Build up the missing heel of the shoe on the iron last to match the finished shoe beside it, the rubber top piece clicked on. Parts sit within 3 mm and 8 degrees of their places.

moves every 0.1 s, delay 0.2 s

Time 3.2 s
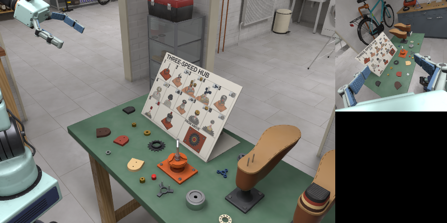C532 R421579491583552481477501403138e382530420

hold
B498498499
B494492496
B489484491
B484477488
B480472485
B479469484
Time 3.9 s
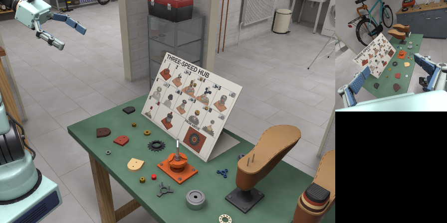C532 R425579486583552479475501403138e384530416

B479469484
B480471485
B483476487
B487483491
B492490494
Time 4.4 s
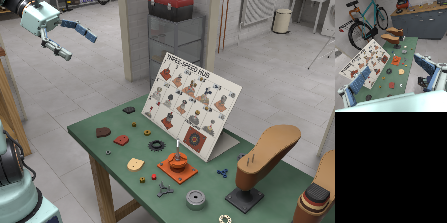C532 R436579464582552475470501405138e391530398

hold
hold
hold
hold
hold
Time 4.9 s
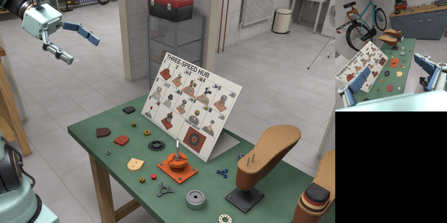C532 R439579459581552473468501405138e393530391

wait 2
R501502502500499500500
R502506506500498500500
R503510510499496501500
R503514514498495502500
R505519518498493502500
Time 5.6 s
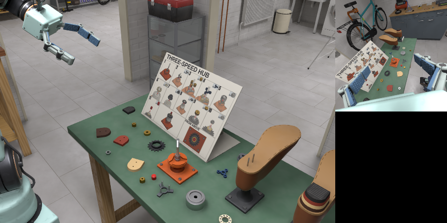C532 R439580460582552475470501405138e393530392

R506524522499491502500
R506529525498489503500
R506533527497488503500e493503511
R506537529497487503500e491504512
R505541531497485504500e492504513
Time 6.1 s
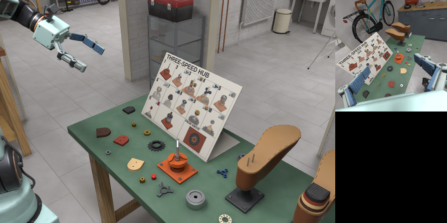C532 R442592471582554484483496401138e391531397

R505544531497483505500e492504513
R504548531497482506500e491505514
R501549530497482506500e491506515
R500551529497481506500e491507515
R498553526497480507500e490508515
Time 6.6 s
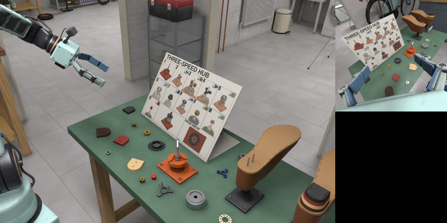C532 R445617489579561505514489402138e385535409

R496553522497479507500e489509515
R494551519497479507500e489509516
R492550516497479508500e489511516
R489549512497479508500e488512517
R488545508498480508500e487513516
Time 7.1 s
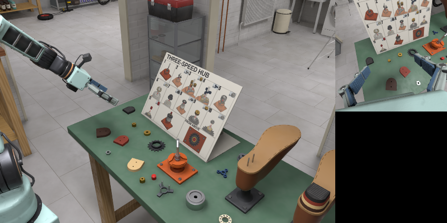C532 R444646501565571527550486415138e378541419

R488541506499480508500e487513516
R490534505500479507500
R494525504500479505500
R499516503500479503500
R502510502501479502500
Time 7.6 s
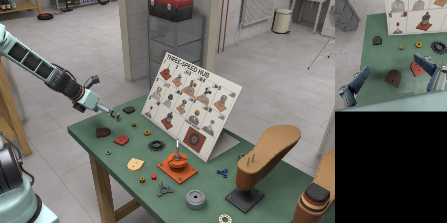C532 R439666505544579543577492437138e373547426

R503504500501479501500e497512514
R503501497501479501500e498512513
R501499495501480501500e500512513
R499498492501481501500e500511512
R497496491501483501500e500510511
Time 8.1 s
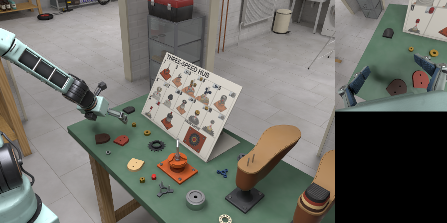C532 R439671505522579557596495471138e371553434

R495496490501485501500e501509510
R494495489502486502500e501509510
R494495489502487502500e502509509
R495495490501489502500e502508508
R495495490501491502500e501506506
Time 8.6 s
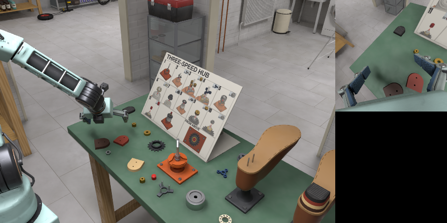C532 R437669500501578563600497502138e371559440

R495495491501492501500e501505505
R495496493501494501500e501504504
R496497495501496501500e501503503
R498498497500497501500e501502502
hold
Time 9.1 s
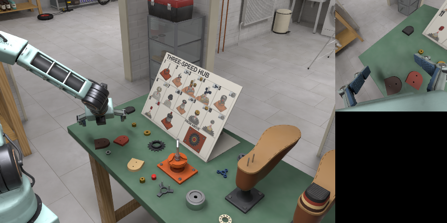C532 R435666495488576564598499519138e371562443

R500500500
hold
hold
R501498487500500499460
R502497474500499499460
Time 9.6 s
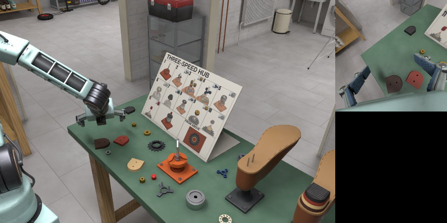C532 R434666494486576564598500521138e372562443

R503498464500498499460
R504503462499498500460e511496500
R502510470499498501460e513503508
R500516484499498501471e514509512
R500516493e510510511
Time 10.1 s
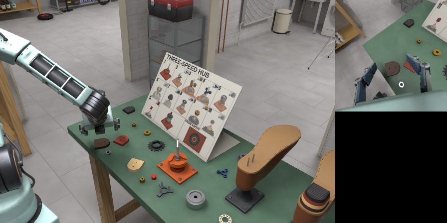C532 R435666479486576563597499523093e375559441

R500510498
R500504499
hold
hold
hold
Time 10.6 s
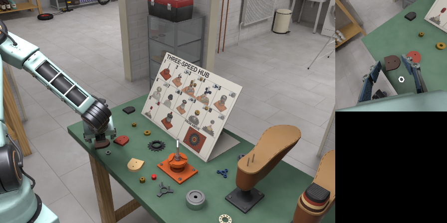C532 R435671476484576562597500525072e379563446

R499506504500499501500
R498512508
R499513508499499500500
R499509505
R499506503
R499506502
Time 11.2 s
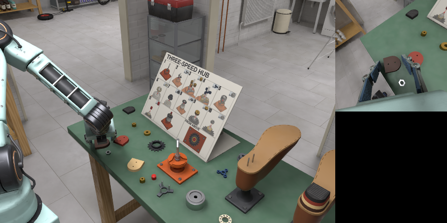C532 R434675478483577562597500526072e380565448

R500504501500500501460
R500500500500500501460
R500500500500500500460
R499500500500500500460
R499500500500500500490
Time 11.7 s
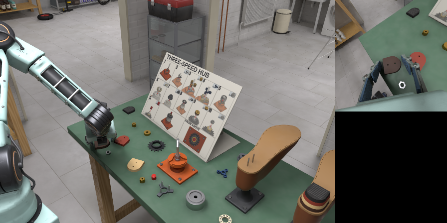C532 R434677479483577562596501526060e380567449

R500500500500500500490
R500497500500500500490
R500493500
R500487500e495493493
R501483500
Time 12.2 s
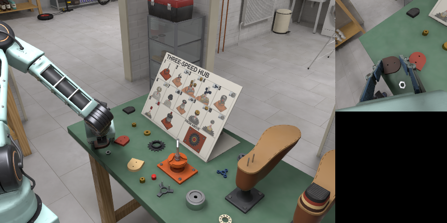C532 R434676479483577562596501526058e380565448

R500483500
R500487500
R500493500
R500497501
hold
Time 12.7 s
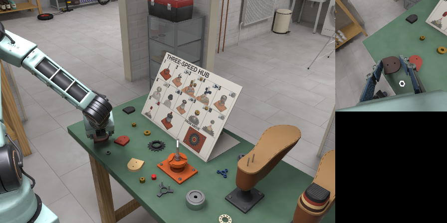C532 R434669479483577562597501526058e377561444

hold
hold
R508487496500502499500
R518474491499506498500e495486485
R527467486497515499500e487484479
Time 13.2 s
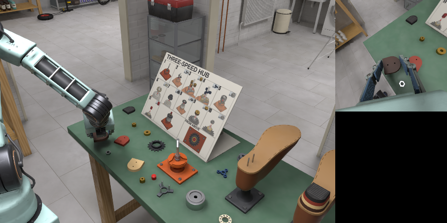C532 R436666479484577562597500525058e377559442

R533465485495523501500e480486478
R536466483494529502500e476493481
R536471483494531502500e475502490
R536476483495531501500e477510499
R538478482495532501500e482515506
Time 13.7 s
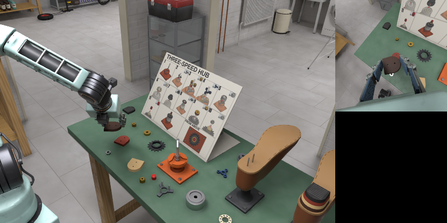C532 R451650471505581558599502488058e370554433

R539479482496532501500e488518512
R539481482496532501500e493520517
R539483481497532500500e499522521
R540484480497532500500e505524524
R539486481498531500500e511524525
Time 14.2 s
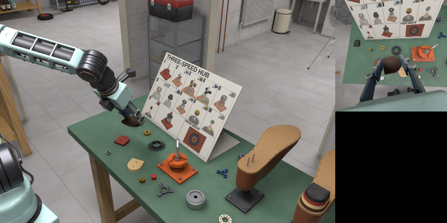C532 R471638461532586539575502434058e362561437

R540486480498532499500e517526527
R540488480499532498500e522527527
R540490480499531498500e527527526
R541491480499531497500
R541492480500531496500
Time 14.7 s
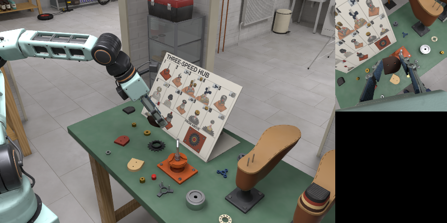C532 R493631449548587512525499403058e371574451

R541493479500532495500
R540494479500531495500
R542496479500531494500
R542497478500530493500e552529509
R544499477499530492500e555531505
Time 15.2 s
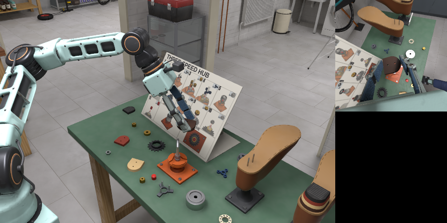C532 R515627437551584480466498406058e392589462

R545501477499528492500e558525498
R545504477499521495500e556518492
R540505479498512498500e548508488
R529504485499505499500e532503490
R518503492
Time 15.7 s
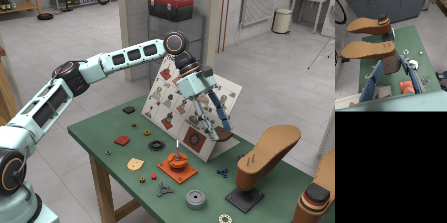C532 R539627424543577453426501433058e423602462

R509501497500499500500
R505501498
hold
hold
hold
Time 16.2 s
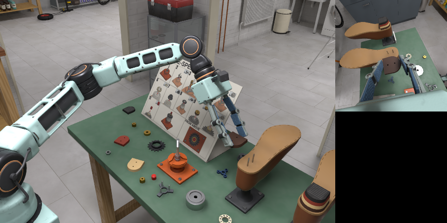C532 R546628421542577452424500435058e434603458

hold
R504500495
R509500489
R515501482500501500500
R518501479
R517501479
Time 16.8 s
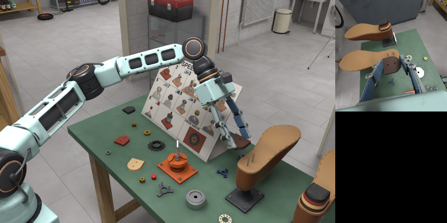C532 R549629417542577452424500435058e435603457

R514501483
R509501489
R505502494
R502502498
R501503499
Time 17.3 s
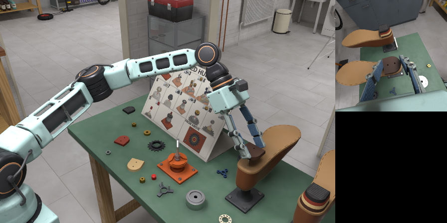C532 R556629408541577451424500435058e444602453

R500503499
R500504500
R500504500
R500504500
R500505500
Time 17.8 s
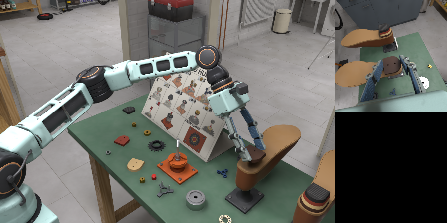C532 R556631408542577451424500435058e444603453

R500507501
R500509500
R500510500
R500510500
R500510500
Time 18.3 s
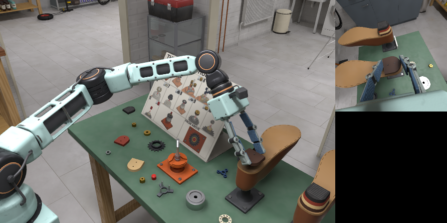C532 R556635408542577451424500435058e443604454

R500508500
R500506500
R500504500
hold
R500502500
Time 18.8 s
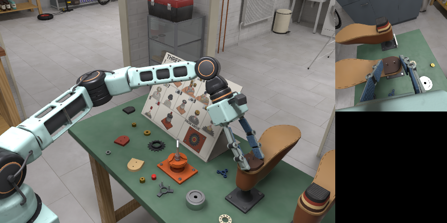C532 R556639408542577451424500435058e443607454

hold
hold
R500502500500500501528
hold
hold
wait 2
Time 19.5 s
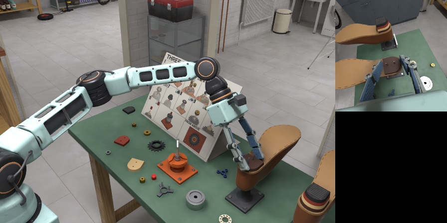C532 R556639408542577451424500435065e443607454

hold
R496494505500500500500
R490482512
R478473519500499499500
R466473524501498498500e467491514
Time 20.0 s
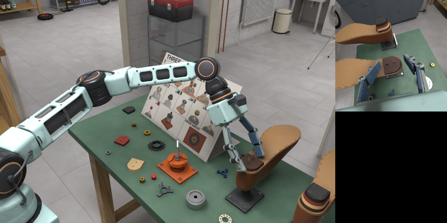C532 R556639409541577451424500435085e442606455

R455482527502496498500e453496518
R445493527502493498500e437499520
R439502526502490499500e427504518
R438510525502490499500
R438516524501490500500
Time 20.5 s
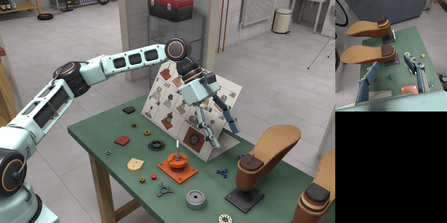C532 R532629424549576458430505428086e412603465

R439519522500491501500
R440523521499491502500
R441527521498491502500e436523488
R442532520498492503500e441527484
R445535518497493503500
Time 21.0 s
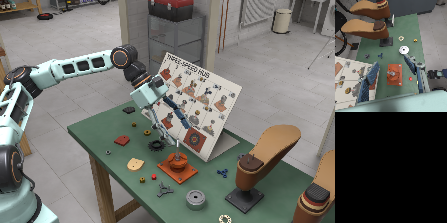C532 R503637435556577469444507417086e380608465

R449540517496493503500
R453544516495493503500
R461544514496494503500e465529475
R474537509499497502500e479523482
R485529506501499501500
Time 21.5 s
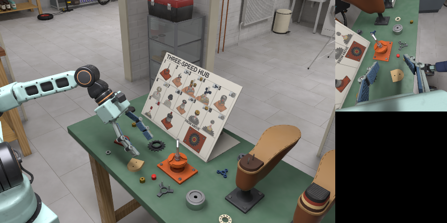C532 R474657446558577473457500410086e348625453

R492518503
R496510501501500501500
hold
hold
hold
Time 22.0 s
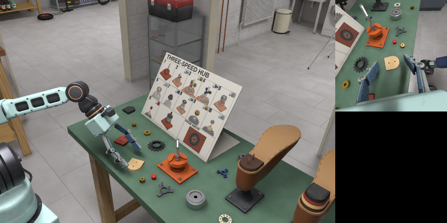C532 R465670449558577474460500408086e341633447

hold
R503506499
R506512498
R507513498
R506510498
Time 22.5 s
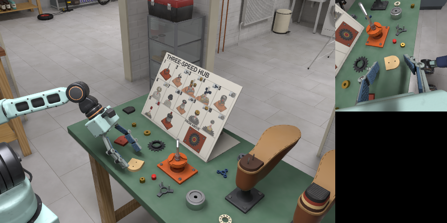C532 R466672449558577474460500408086e342634447

R503506498
R502504499
hold
hold
R500500500500500500460
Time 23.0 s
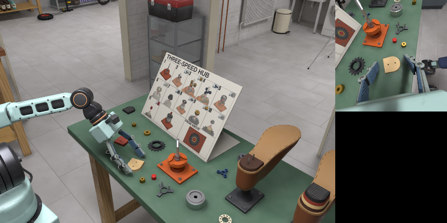C532 R468676448558577474460500408086e343635448

R500500500500500500460
R500500500500500500460
R500500500500500500460
R500500500500500500460
R500500500500500500490
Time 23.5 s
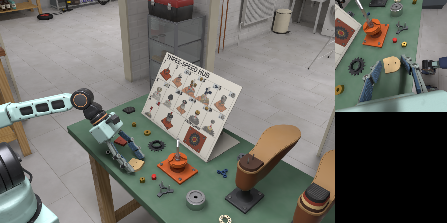C532 R468676448558577474460500408056e343635448

R500499500500500500490
R500495500500500500490
R500490500e500497501
R500484500e501496502
R500482500
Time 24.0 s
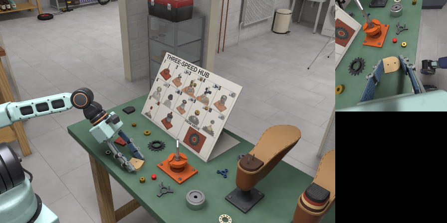C532 R468676448558577474460500408055e343635448

R500485500
R500490500
hold
R500499500
hold
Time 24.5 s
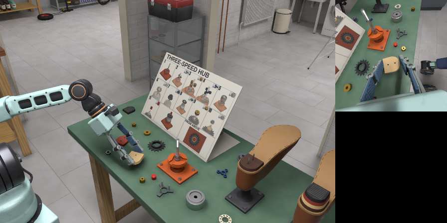C532 R468668448558577474460500408055e343631449

hold
R502486497500501500500
R506469492501502500500
R512455487503504499500e513474512
R520449484504505498500e521473516
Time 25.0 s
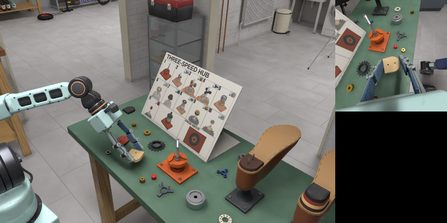C532 R469663447558577474459500409055e344630450

R529448482504507498500
R536452480503508498500
R544456479501509498500
R550463480500510498500
R555472481499510499500e562481517
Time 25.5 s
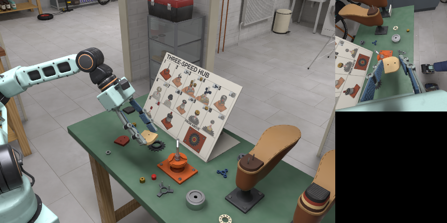C532 R483637437556578473449507414055e358612459

R559478481499510499500e568485513
R560486483499509500500e568489507
R560492484499509500500e569495502
R562500486498509500500e568500497
R561507489498509500500e568501491
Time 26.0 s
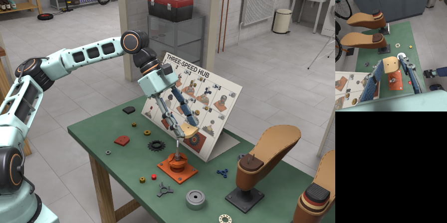C532 R517623425548578459431504427055e402600465

R554511492498506501500e559504488
R545513494499503501500
R529511497500501500500
R517508500
R509505501
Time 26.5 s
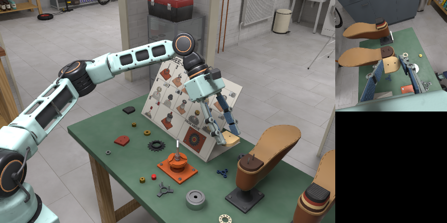C532 R543628420541577451423500436055e431601459

R505503501
hold
hold
hold
R500501500
hold
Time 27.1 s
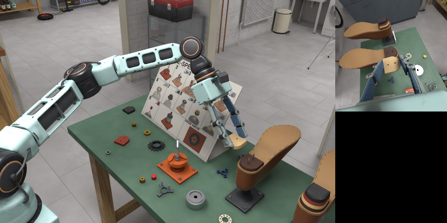C532 R546629420542577452424501435055e433602458

R500501500
hold
hold
hold
R504500495
R509500490
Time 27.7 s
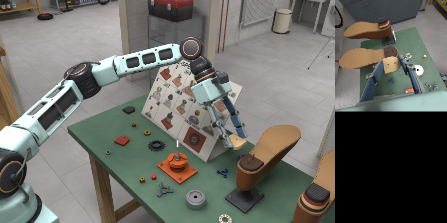C532 R546629420542577452424501435055e433602458

R515500484
R518500480
R517500480
R514500484
R510500490
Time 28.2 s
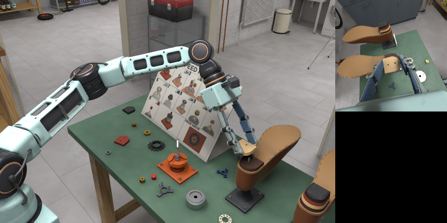C532 R552629412541577452424500435055e439601455

R506501494
R502502498
R500503500
R499504500
R500504500
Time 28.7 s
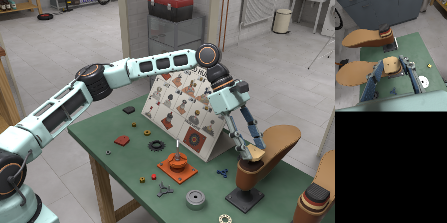C532 R556630408542577452424501435055e443601453

R500504500
R500504500
R500505500
R500506500
R500507500
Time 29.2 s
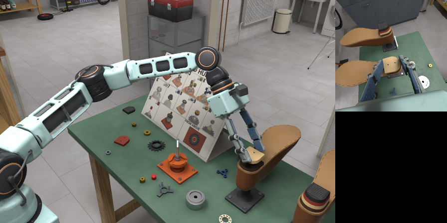C532 R556632408542577452424501435055e443601453

R500508500
R500508500
R500508500
R500505500
R500503500
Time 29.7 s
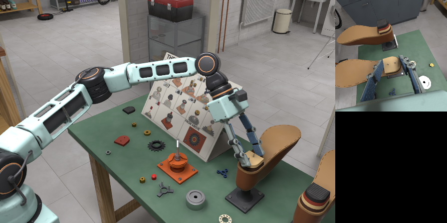C532 R556636408542577452424501435055e443603454

hold
hold
R500500500
hold
hold
hold
R500500500500500500528
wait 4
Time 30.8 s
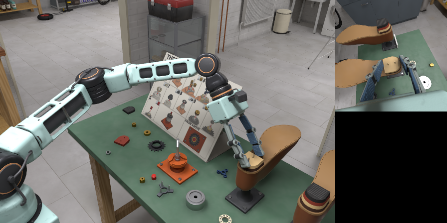C532 R556637408542577452424500435062e442604454

hold
R498496503
R491487510
R482480519500498500500
R470480527502491499500
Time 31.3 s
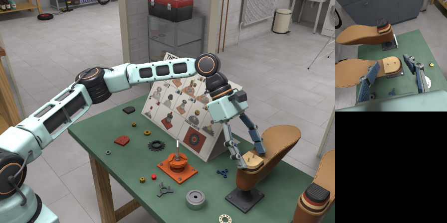C532 R555635409542577452424500435083e441603454

R464486530504483499500
R464492528504476500500
R470498524503471501500e447472505
R474501521501470501500
R474501520500470500500
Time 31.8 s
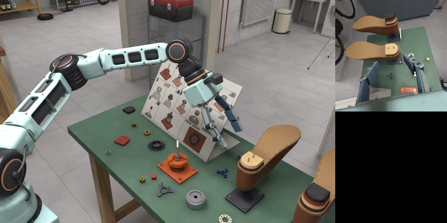C532 R541628423553578467442505419083e420594461

R475502520499471499500
R475504519498472499500e470468486
R475505519498472499500e476470484
R474505519498471499500
R475506519497472499500
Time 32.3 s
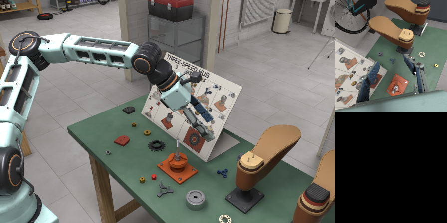C532 R527629434563578500494505400083e398576457

R474507520497471498500
R473508520496470498500e493476480
R472509520496469498500e497480482
R471511521496468498500e502482484
R471511520496468498500e506484485
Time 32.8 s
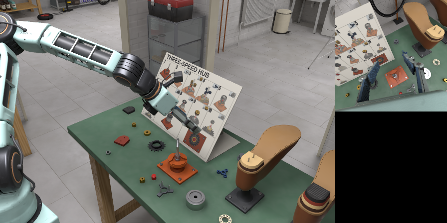C532 R513633445557576529547499412083e390561446

R471512520496468498500e510486487
R472513520496468498500e513489490
R473513519497468498500e517491492
R473513518497469499500e519494495
R472515517497468500500e521497498
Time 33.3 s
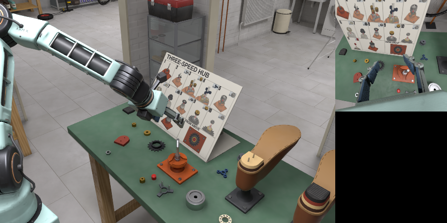C532 R496640457533578554590490459083e394552438

R472516518497468500500e522501501
R474516517498468501500e523505504
R474516516498468501500e524509507
R475517515499469502500e524513510
R475518516499468503500e525517512
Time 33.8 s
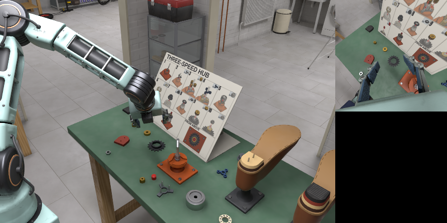C532 R482647466502580560599488512083e403552438

R477519515500469504500e526519513
R476521515501469506500e526523515
R474525516501470507500e523528517
R473528516500475507500e516529517
R476527515499485505500
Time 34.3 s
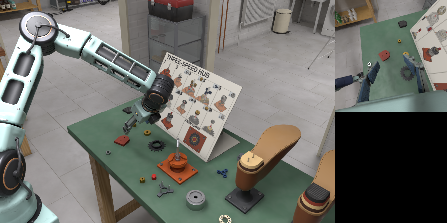C532 R469657475464579549575493566083e416562445

R481523512499493503500
R488515508499498501500
R494509504
R498503501
hold
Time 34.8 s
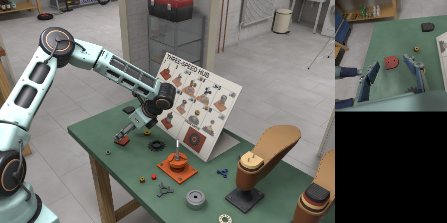C532 R458670483446576536555500583083e420573452

hold
hold
hold
R501499500
hold
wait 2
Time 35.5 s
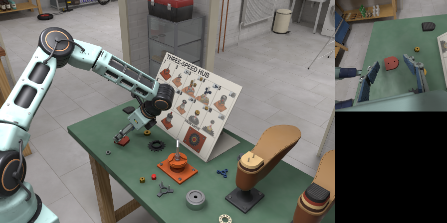C532 R458670483446576536556500583083e420573452

R496506500500499501500
R493512501500498501500
R493514502499498500500
R495510502
R496506502500499500500
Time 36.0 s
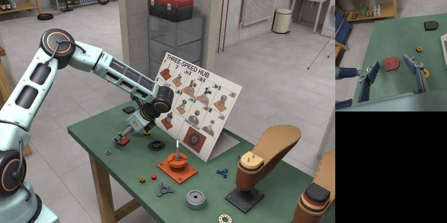C532 R456674483445576535554500584083e420574452

R498504501
hold
hold
R500500500500500500460
R500500500500500500460
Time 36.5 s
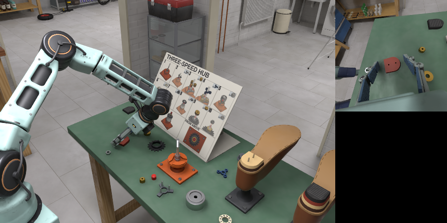C532 R454676484444576534553501585083e420576453

R500500500500500500460
R500500500500500500460
R500500500500500500460
R500500500500500500490
R500500500500500500490
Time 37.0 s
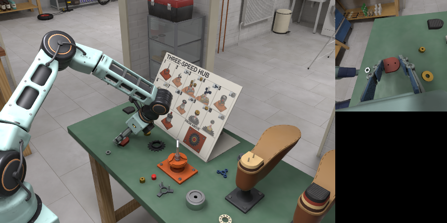C532 R454676484444576534553501585053e420576453

R500500500500500500490
hold
R500495500
R500489500e495496499
R500484500
R499483501
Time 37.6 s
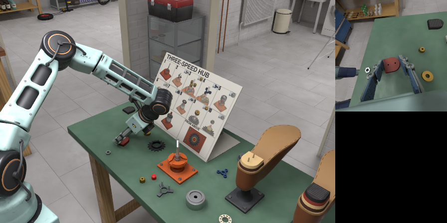C532 R455676484444576534553501585052e420575453

R500485500
R501490500
hold
R500499500
hold
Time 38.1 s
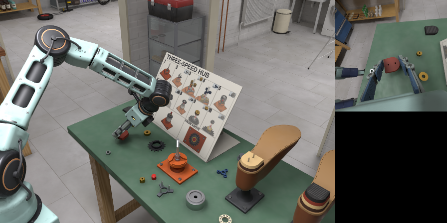C532 R455667484445576534553501585052e417571451

hold
R507487495501504498500
R515474491501509497500
R520469488501518495500e486474484
R521472487500526494500e477471483
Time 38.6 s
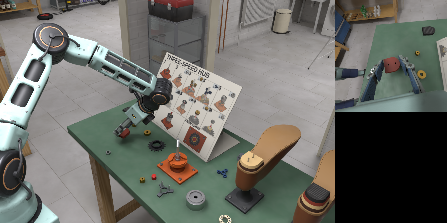C532 R457664483447576537557499582052e417570450

R521475488499529494500e473472481
R522478488499531495500e472475481
R522481487500531496500e472480482
R522481486501531497500e472483484
R523482486502532498500e473487486
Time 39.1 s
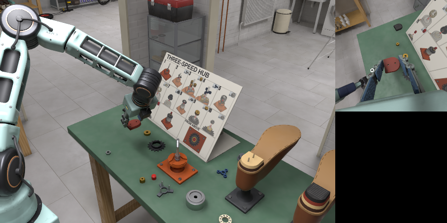C532 R468650476479580556589492544052e406555441

R525483486502532499500e473491489
R525484485502532500500e475496493
R525484485503531501500e475500497
R526485484503531501500e477504502
R526487484503531501500e478508506
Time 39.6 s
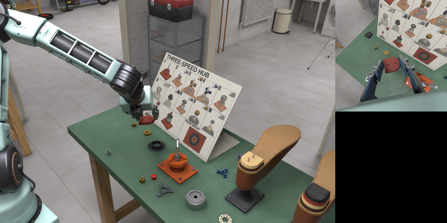C532 R482640466520578559597491480052e389549434

R527487483504532501500e480511508
R527488482504531502500e484514511
R528489482504531503500
R528490483503531503500
R526491483503530502500
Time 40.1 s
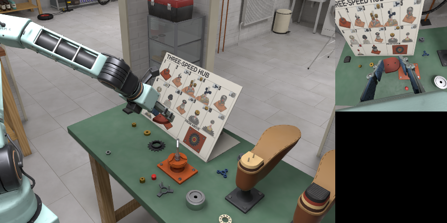C532 R496634457546576546573497432052e381553437

R527492482503531502500
R527493482503530502500
R526494482503529502500e509530526
R525495482503529502500
R525496483502529502500
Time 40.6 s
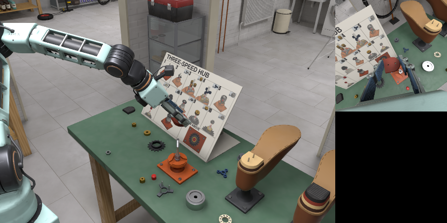C532 R511629446562577517520505402052e382567450

R525497482502529501500
R526497481501531500500
R525498482500531500500
R525499482499531500500
R528500480498532500500
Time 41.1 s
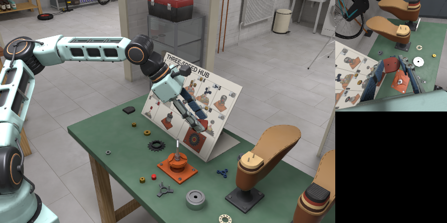C532 R524627437561578486470507405052e393582460

R530502479497530499500
R532504477497523499500
R532505477497515500500
R525504482498508501500
R516503490
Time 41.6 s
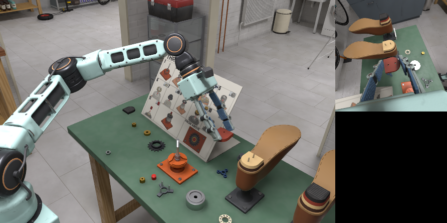C532 R540628425545576454426502432052e421598462

R508501495500500500500
R504501498
R502501499
R500500500
hold
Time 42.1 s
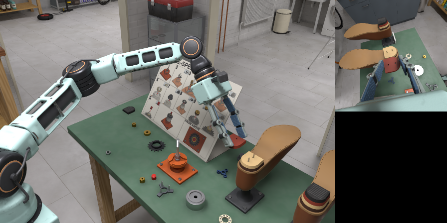C532 R546629420541576450423500436052e433600458

hold
R504500495
R509500489e511502496
R515500484
R518500480
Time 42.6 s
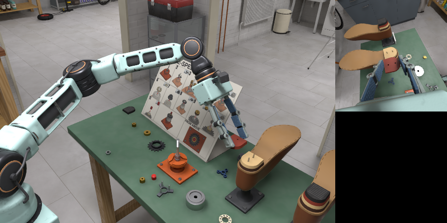C532 R548629418541576450423500436052e434600457

R517501481
R515500483
R510500489
R505501494
R502502498
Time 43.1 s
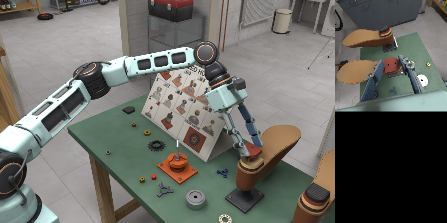C532 R556629409541576451423500436052e442599453

R500503500
R500504500
R500504500
R500504500
R500504500
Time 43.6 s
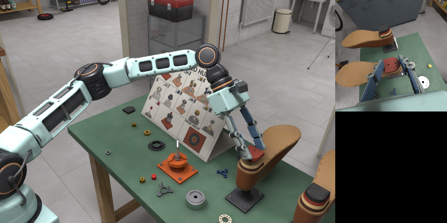C532 R556630408542576450423500436052e443600453

R500505500
R500506500
R499506500
R500505500
R500504500
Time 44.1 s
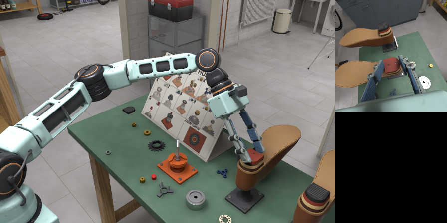C532 R556633408542576451423500436052e442601453

R500503500
hold
hold
R500502500499500500528
hold
hold
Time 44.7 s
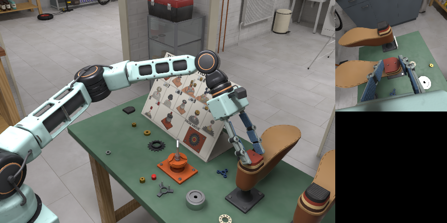C532 R556634408542576451423501436052e442602454

hold
hold
hold
R496495503
R488485509
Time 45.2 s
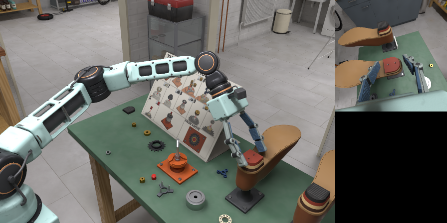C532 R556635408542576450423500436080e442602454

R474480514501497500500
R457482516502492500500
R449486519503485500500
R449490524504476500500e428475512
R452494528503471500500
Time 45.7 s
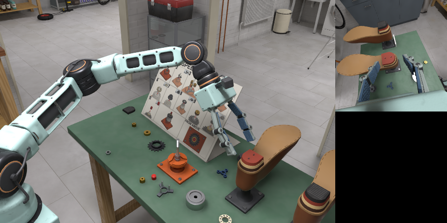C532 R545628414545576454427501431080e430598459

R456497530502470500500
R458500532501469500500
R460501533501468500500
R462502535501469500500
R463503536500469500500e463467471
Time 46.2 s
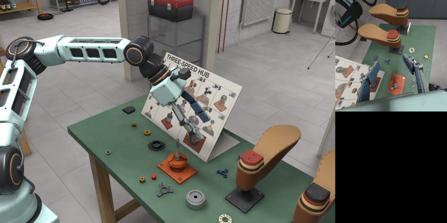C532 R518625431563577491478507403080e386576456

R462505538500468499500e470469469
R463506539500468499500e479469468
R464507540500468499500e488471469
R466508541500468499500e497474472
R466509541500468500500e505477477
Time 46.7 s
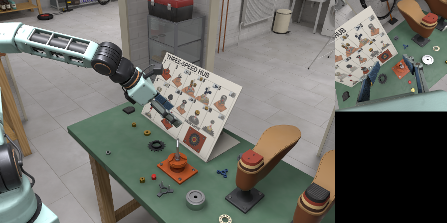C532 R498628452558576529537507407080e370559440

R467510542500468500500e511480483
R468512542500468499500e517484488
R469513542499468499500e521488494
R470514543499468499500e525493501
R471515543500468499500e527500509
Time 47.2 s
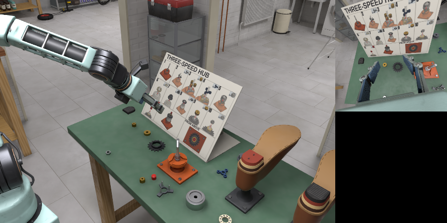C532 R481633473536575555580506440080e373551432

R472517545500467499500e529507516
R474518544499468499500e529513522
R476521545499467499500e530520527
R478523544500467499500e532527530
R481525543501468500500e534532531
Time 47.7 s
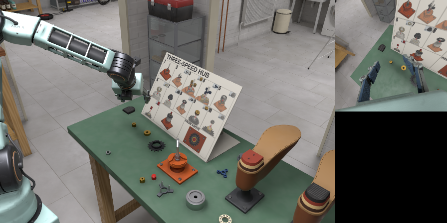C532 R466641498501576566600503496080e387552437

R484527544502468500500e537538531
R489533544502471500500e538545530
R493540547502476501500
R499540542502484502500
R505534531501493501500
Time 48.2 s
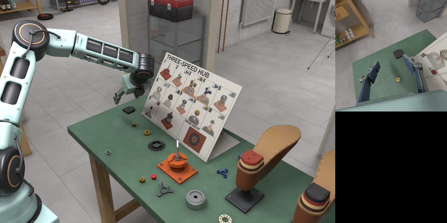C532 R457654522464575556585501553080e405571453

R507525520
R506517511
R504510505
R503504502
hold
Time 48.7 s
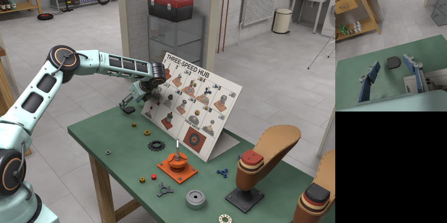C532 R458670538455574550575501566080e419589460

hold
hold
R498506502501500500500
R496512505
R495514506
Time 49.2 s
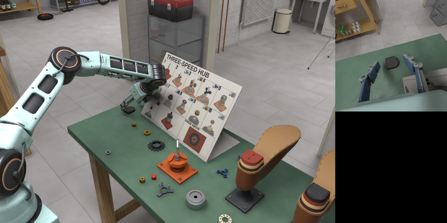C532 R459671539455573551576501565080e419590460

R496510505501500499500
R497507503
R498504501500500500500
hold
hold
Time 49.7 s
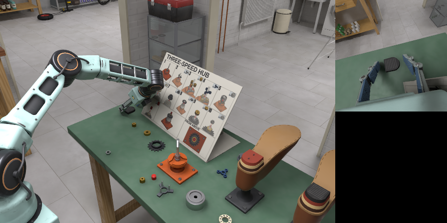C532 R457677541456573552576500565080e419593461

R500499501500500500460
R500500501500500500460
R500500500500500500460
R500500499500500500460
R500500500500500500460
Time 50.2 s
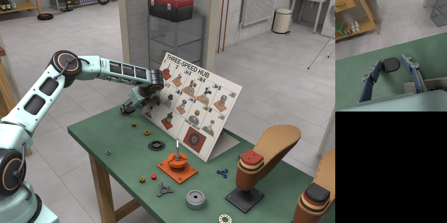C532 R457677541455573552576500565063e419593461

R500500500500500500490
R500499500500500500490
R500495500500500500490
R500490500
R500484500
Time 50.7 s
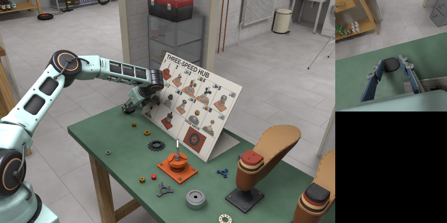C532 R457676541456573552576500565050e419593461

R500482500
R500485500
R500491500
R500496500
hold
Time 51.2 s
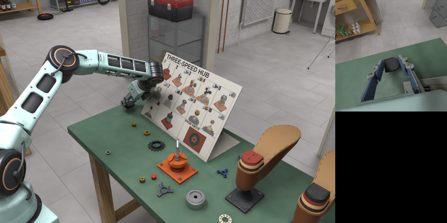C532 R457669541456573552576500565050e418589460

hold
hold
R506488493500502499500
R513476484501505498500e490480494
R520467475500514497500
R525467470499523498500
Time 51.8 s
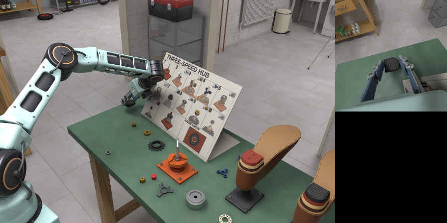C532 R459665539458573553577499563050e417587459

R527469467499528499500
R526474468498530500500
R526477469498532500500e468473483
R527479468499532501500e470478484
R528481467501532501500e473480484
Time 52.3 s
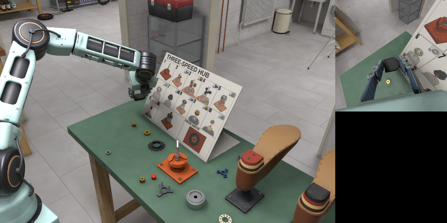C532 R471649522487574566598497522050e404567451

R529482465501532502500e475483485
R528483465501531502500e477488487
R529483465501531502500e478492489
R529485465502532503500e480496492
R529487464502532503500e482500496
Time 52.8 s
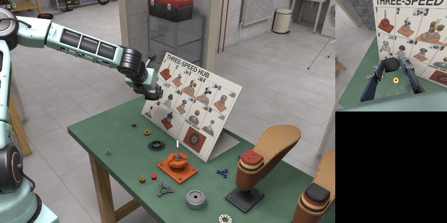C532 R486639503524573563593501463050e390557443

R529488464502531502500e484505501
R530489464502531502500e486511507
R529490464501531502500e489517513
R529491464501531502500e492522517
R528492464501530502500e497527522
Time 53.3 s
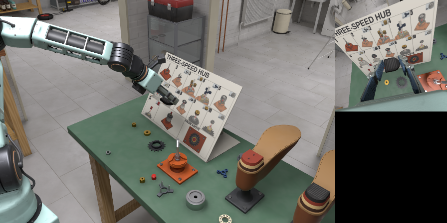C532 R501632483552573544557508418050e381558442

R528494464501530502500
R527495465501530501500
R527496464500531501500
R528496463500532501500
R529497463499532501500
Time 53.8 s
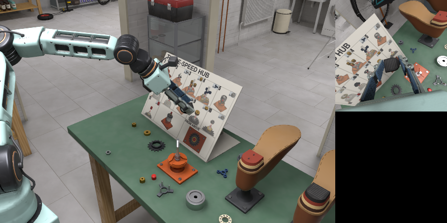C532 R517628461566575507497511401050e384576456

R527499464498531500500
R527499462498532499500
R529501461497531499500
R531502458496529500500
R531504459496521501500
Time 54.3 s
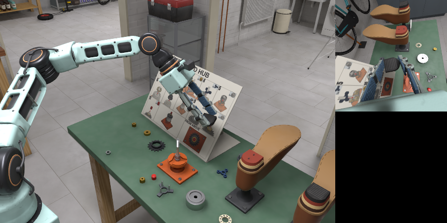C532 R532626440557575465441508420050e407595464

R528504462496512502500
R520504472497505502500
R512503484
R506502492499500500500
R503501496
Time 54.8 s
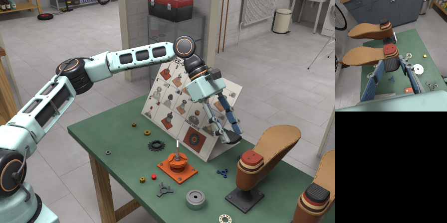C532 R544628423545574449424501435050e427599460

hold
R501500499
hold
hold
R504500495
R510500489
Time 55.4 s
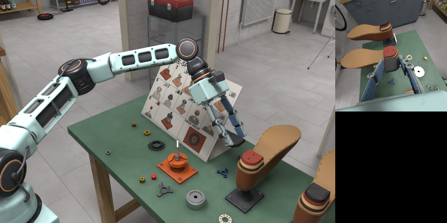C532 R546629421545573449425500434050e429599459

R515501483
R518501480500500500500
R518501480
R515501483
R510501488
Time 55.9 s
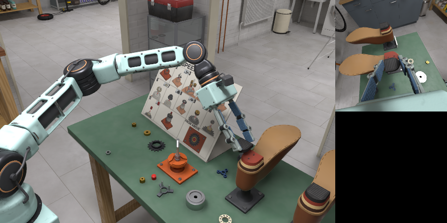C532 R551629414545573449424500435050e435598457

R505501493
R502502497
R500503499
R500503500
R500503501
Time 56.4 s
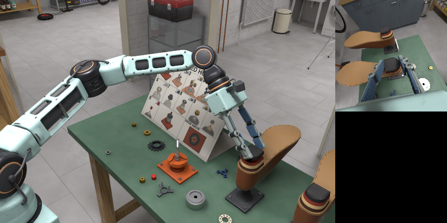C532 R556630408545573449425500434050e440598454

R500504501
R500505500
R500504500
R500504500
R500505500
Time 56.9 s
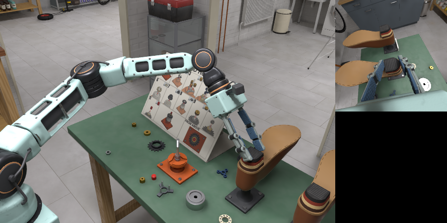C532 R556632409545573449424500434050e439599455

R500506500
hold
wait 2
R499503499
R499500499
R499499499
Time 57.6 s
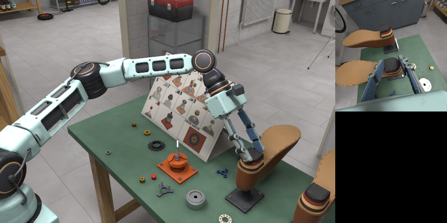C532 R556632409545573448425500434050e439600455

R499498499
hold
hold
R499499500500500500500
hold
hold
hold
R500500500
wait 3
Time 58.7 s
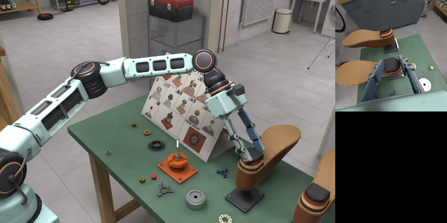C532 R556632409545573449425500434050e440599455

R500500500500500500527
hold
hold
hold
hold
hold
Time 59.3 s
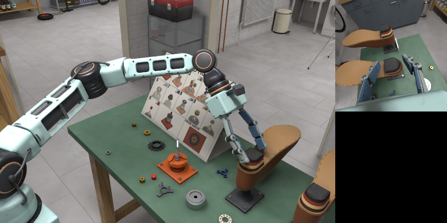C532 R556632409545573448425500434077e440599455

R498497502
R490485508
R481472513501500499500
R470462513
R465462509500501501500
R469469505499501501500
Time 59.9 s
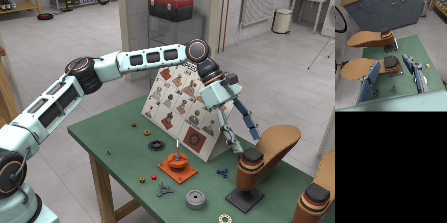C532 R551624413545573449425501434077e436596456

R479480502
R490490500
hold
hold
hold
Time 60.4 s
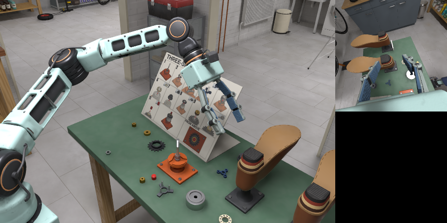C532 R539612415545573449424500434077e425590458

hold
hold
hold
hold
hold
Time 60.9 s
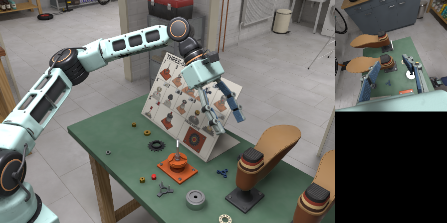C532 R539613415544573448424500435077e425590458

hold
hold
hold
hold
hold
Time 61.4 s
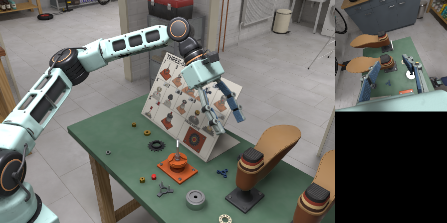C532 R539613415544573448424500435077e425590458

done
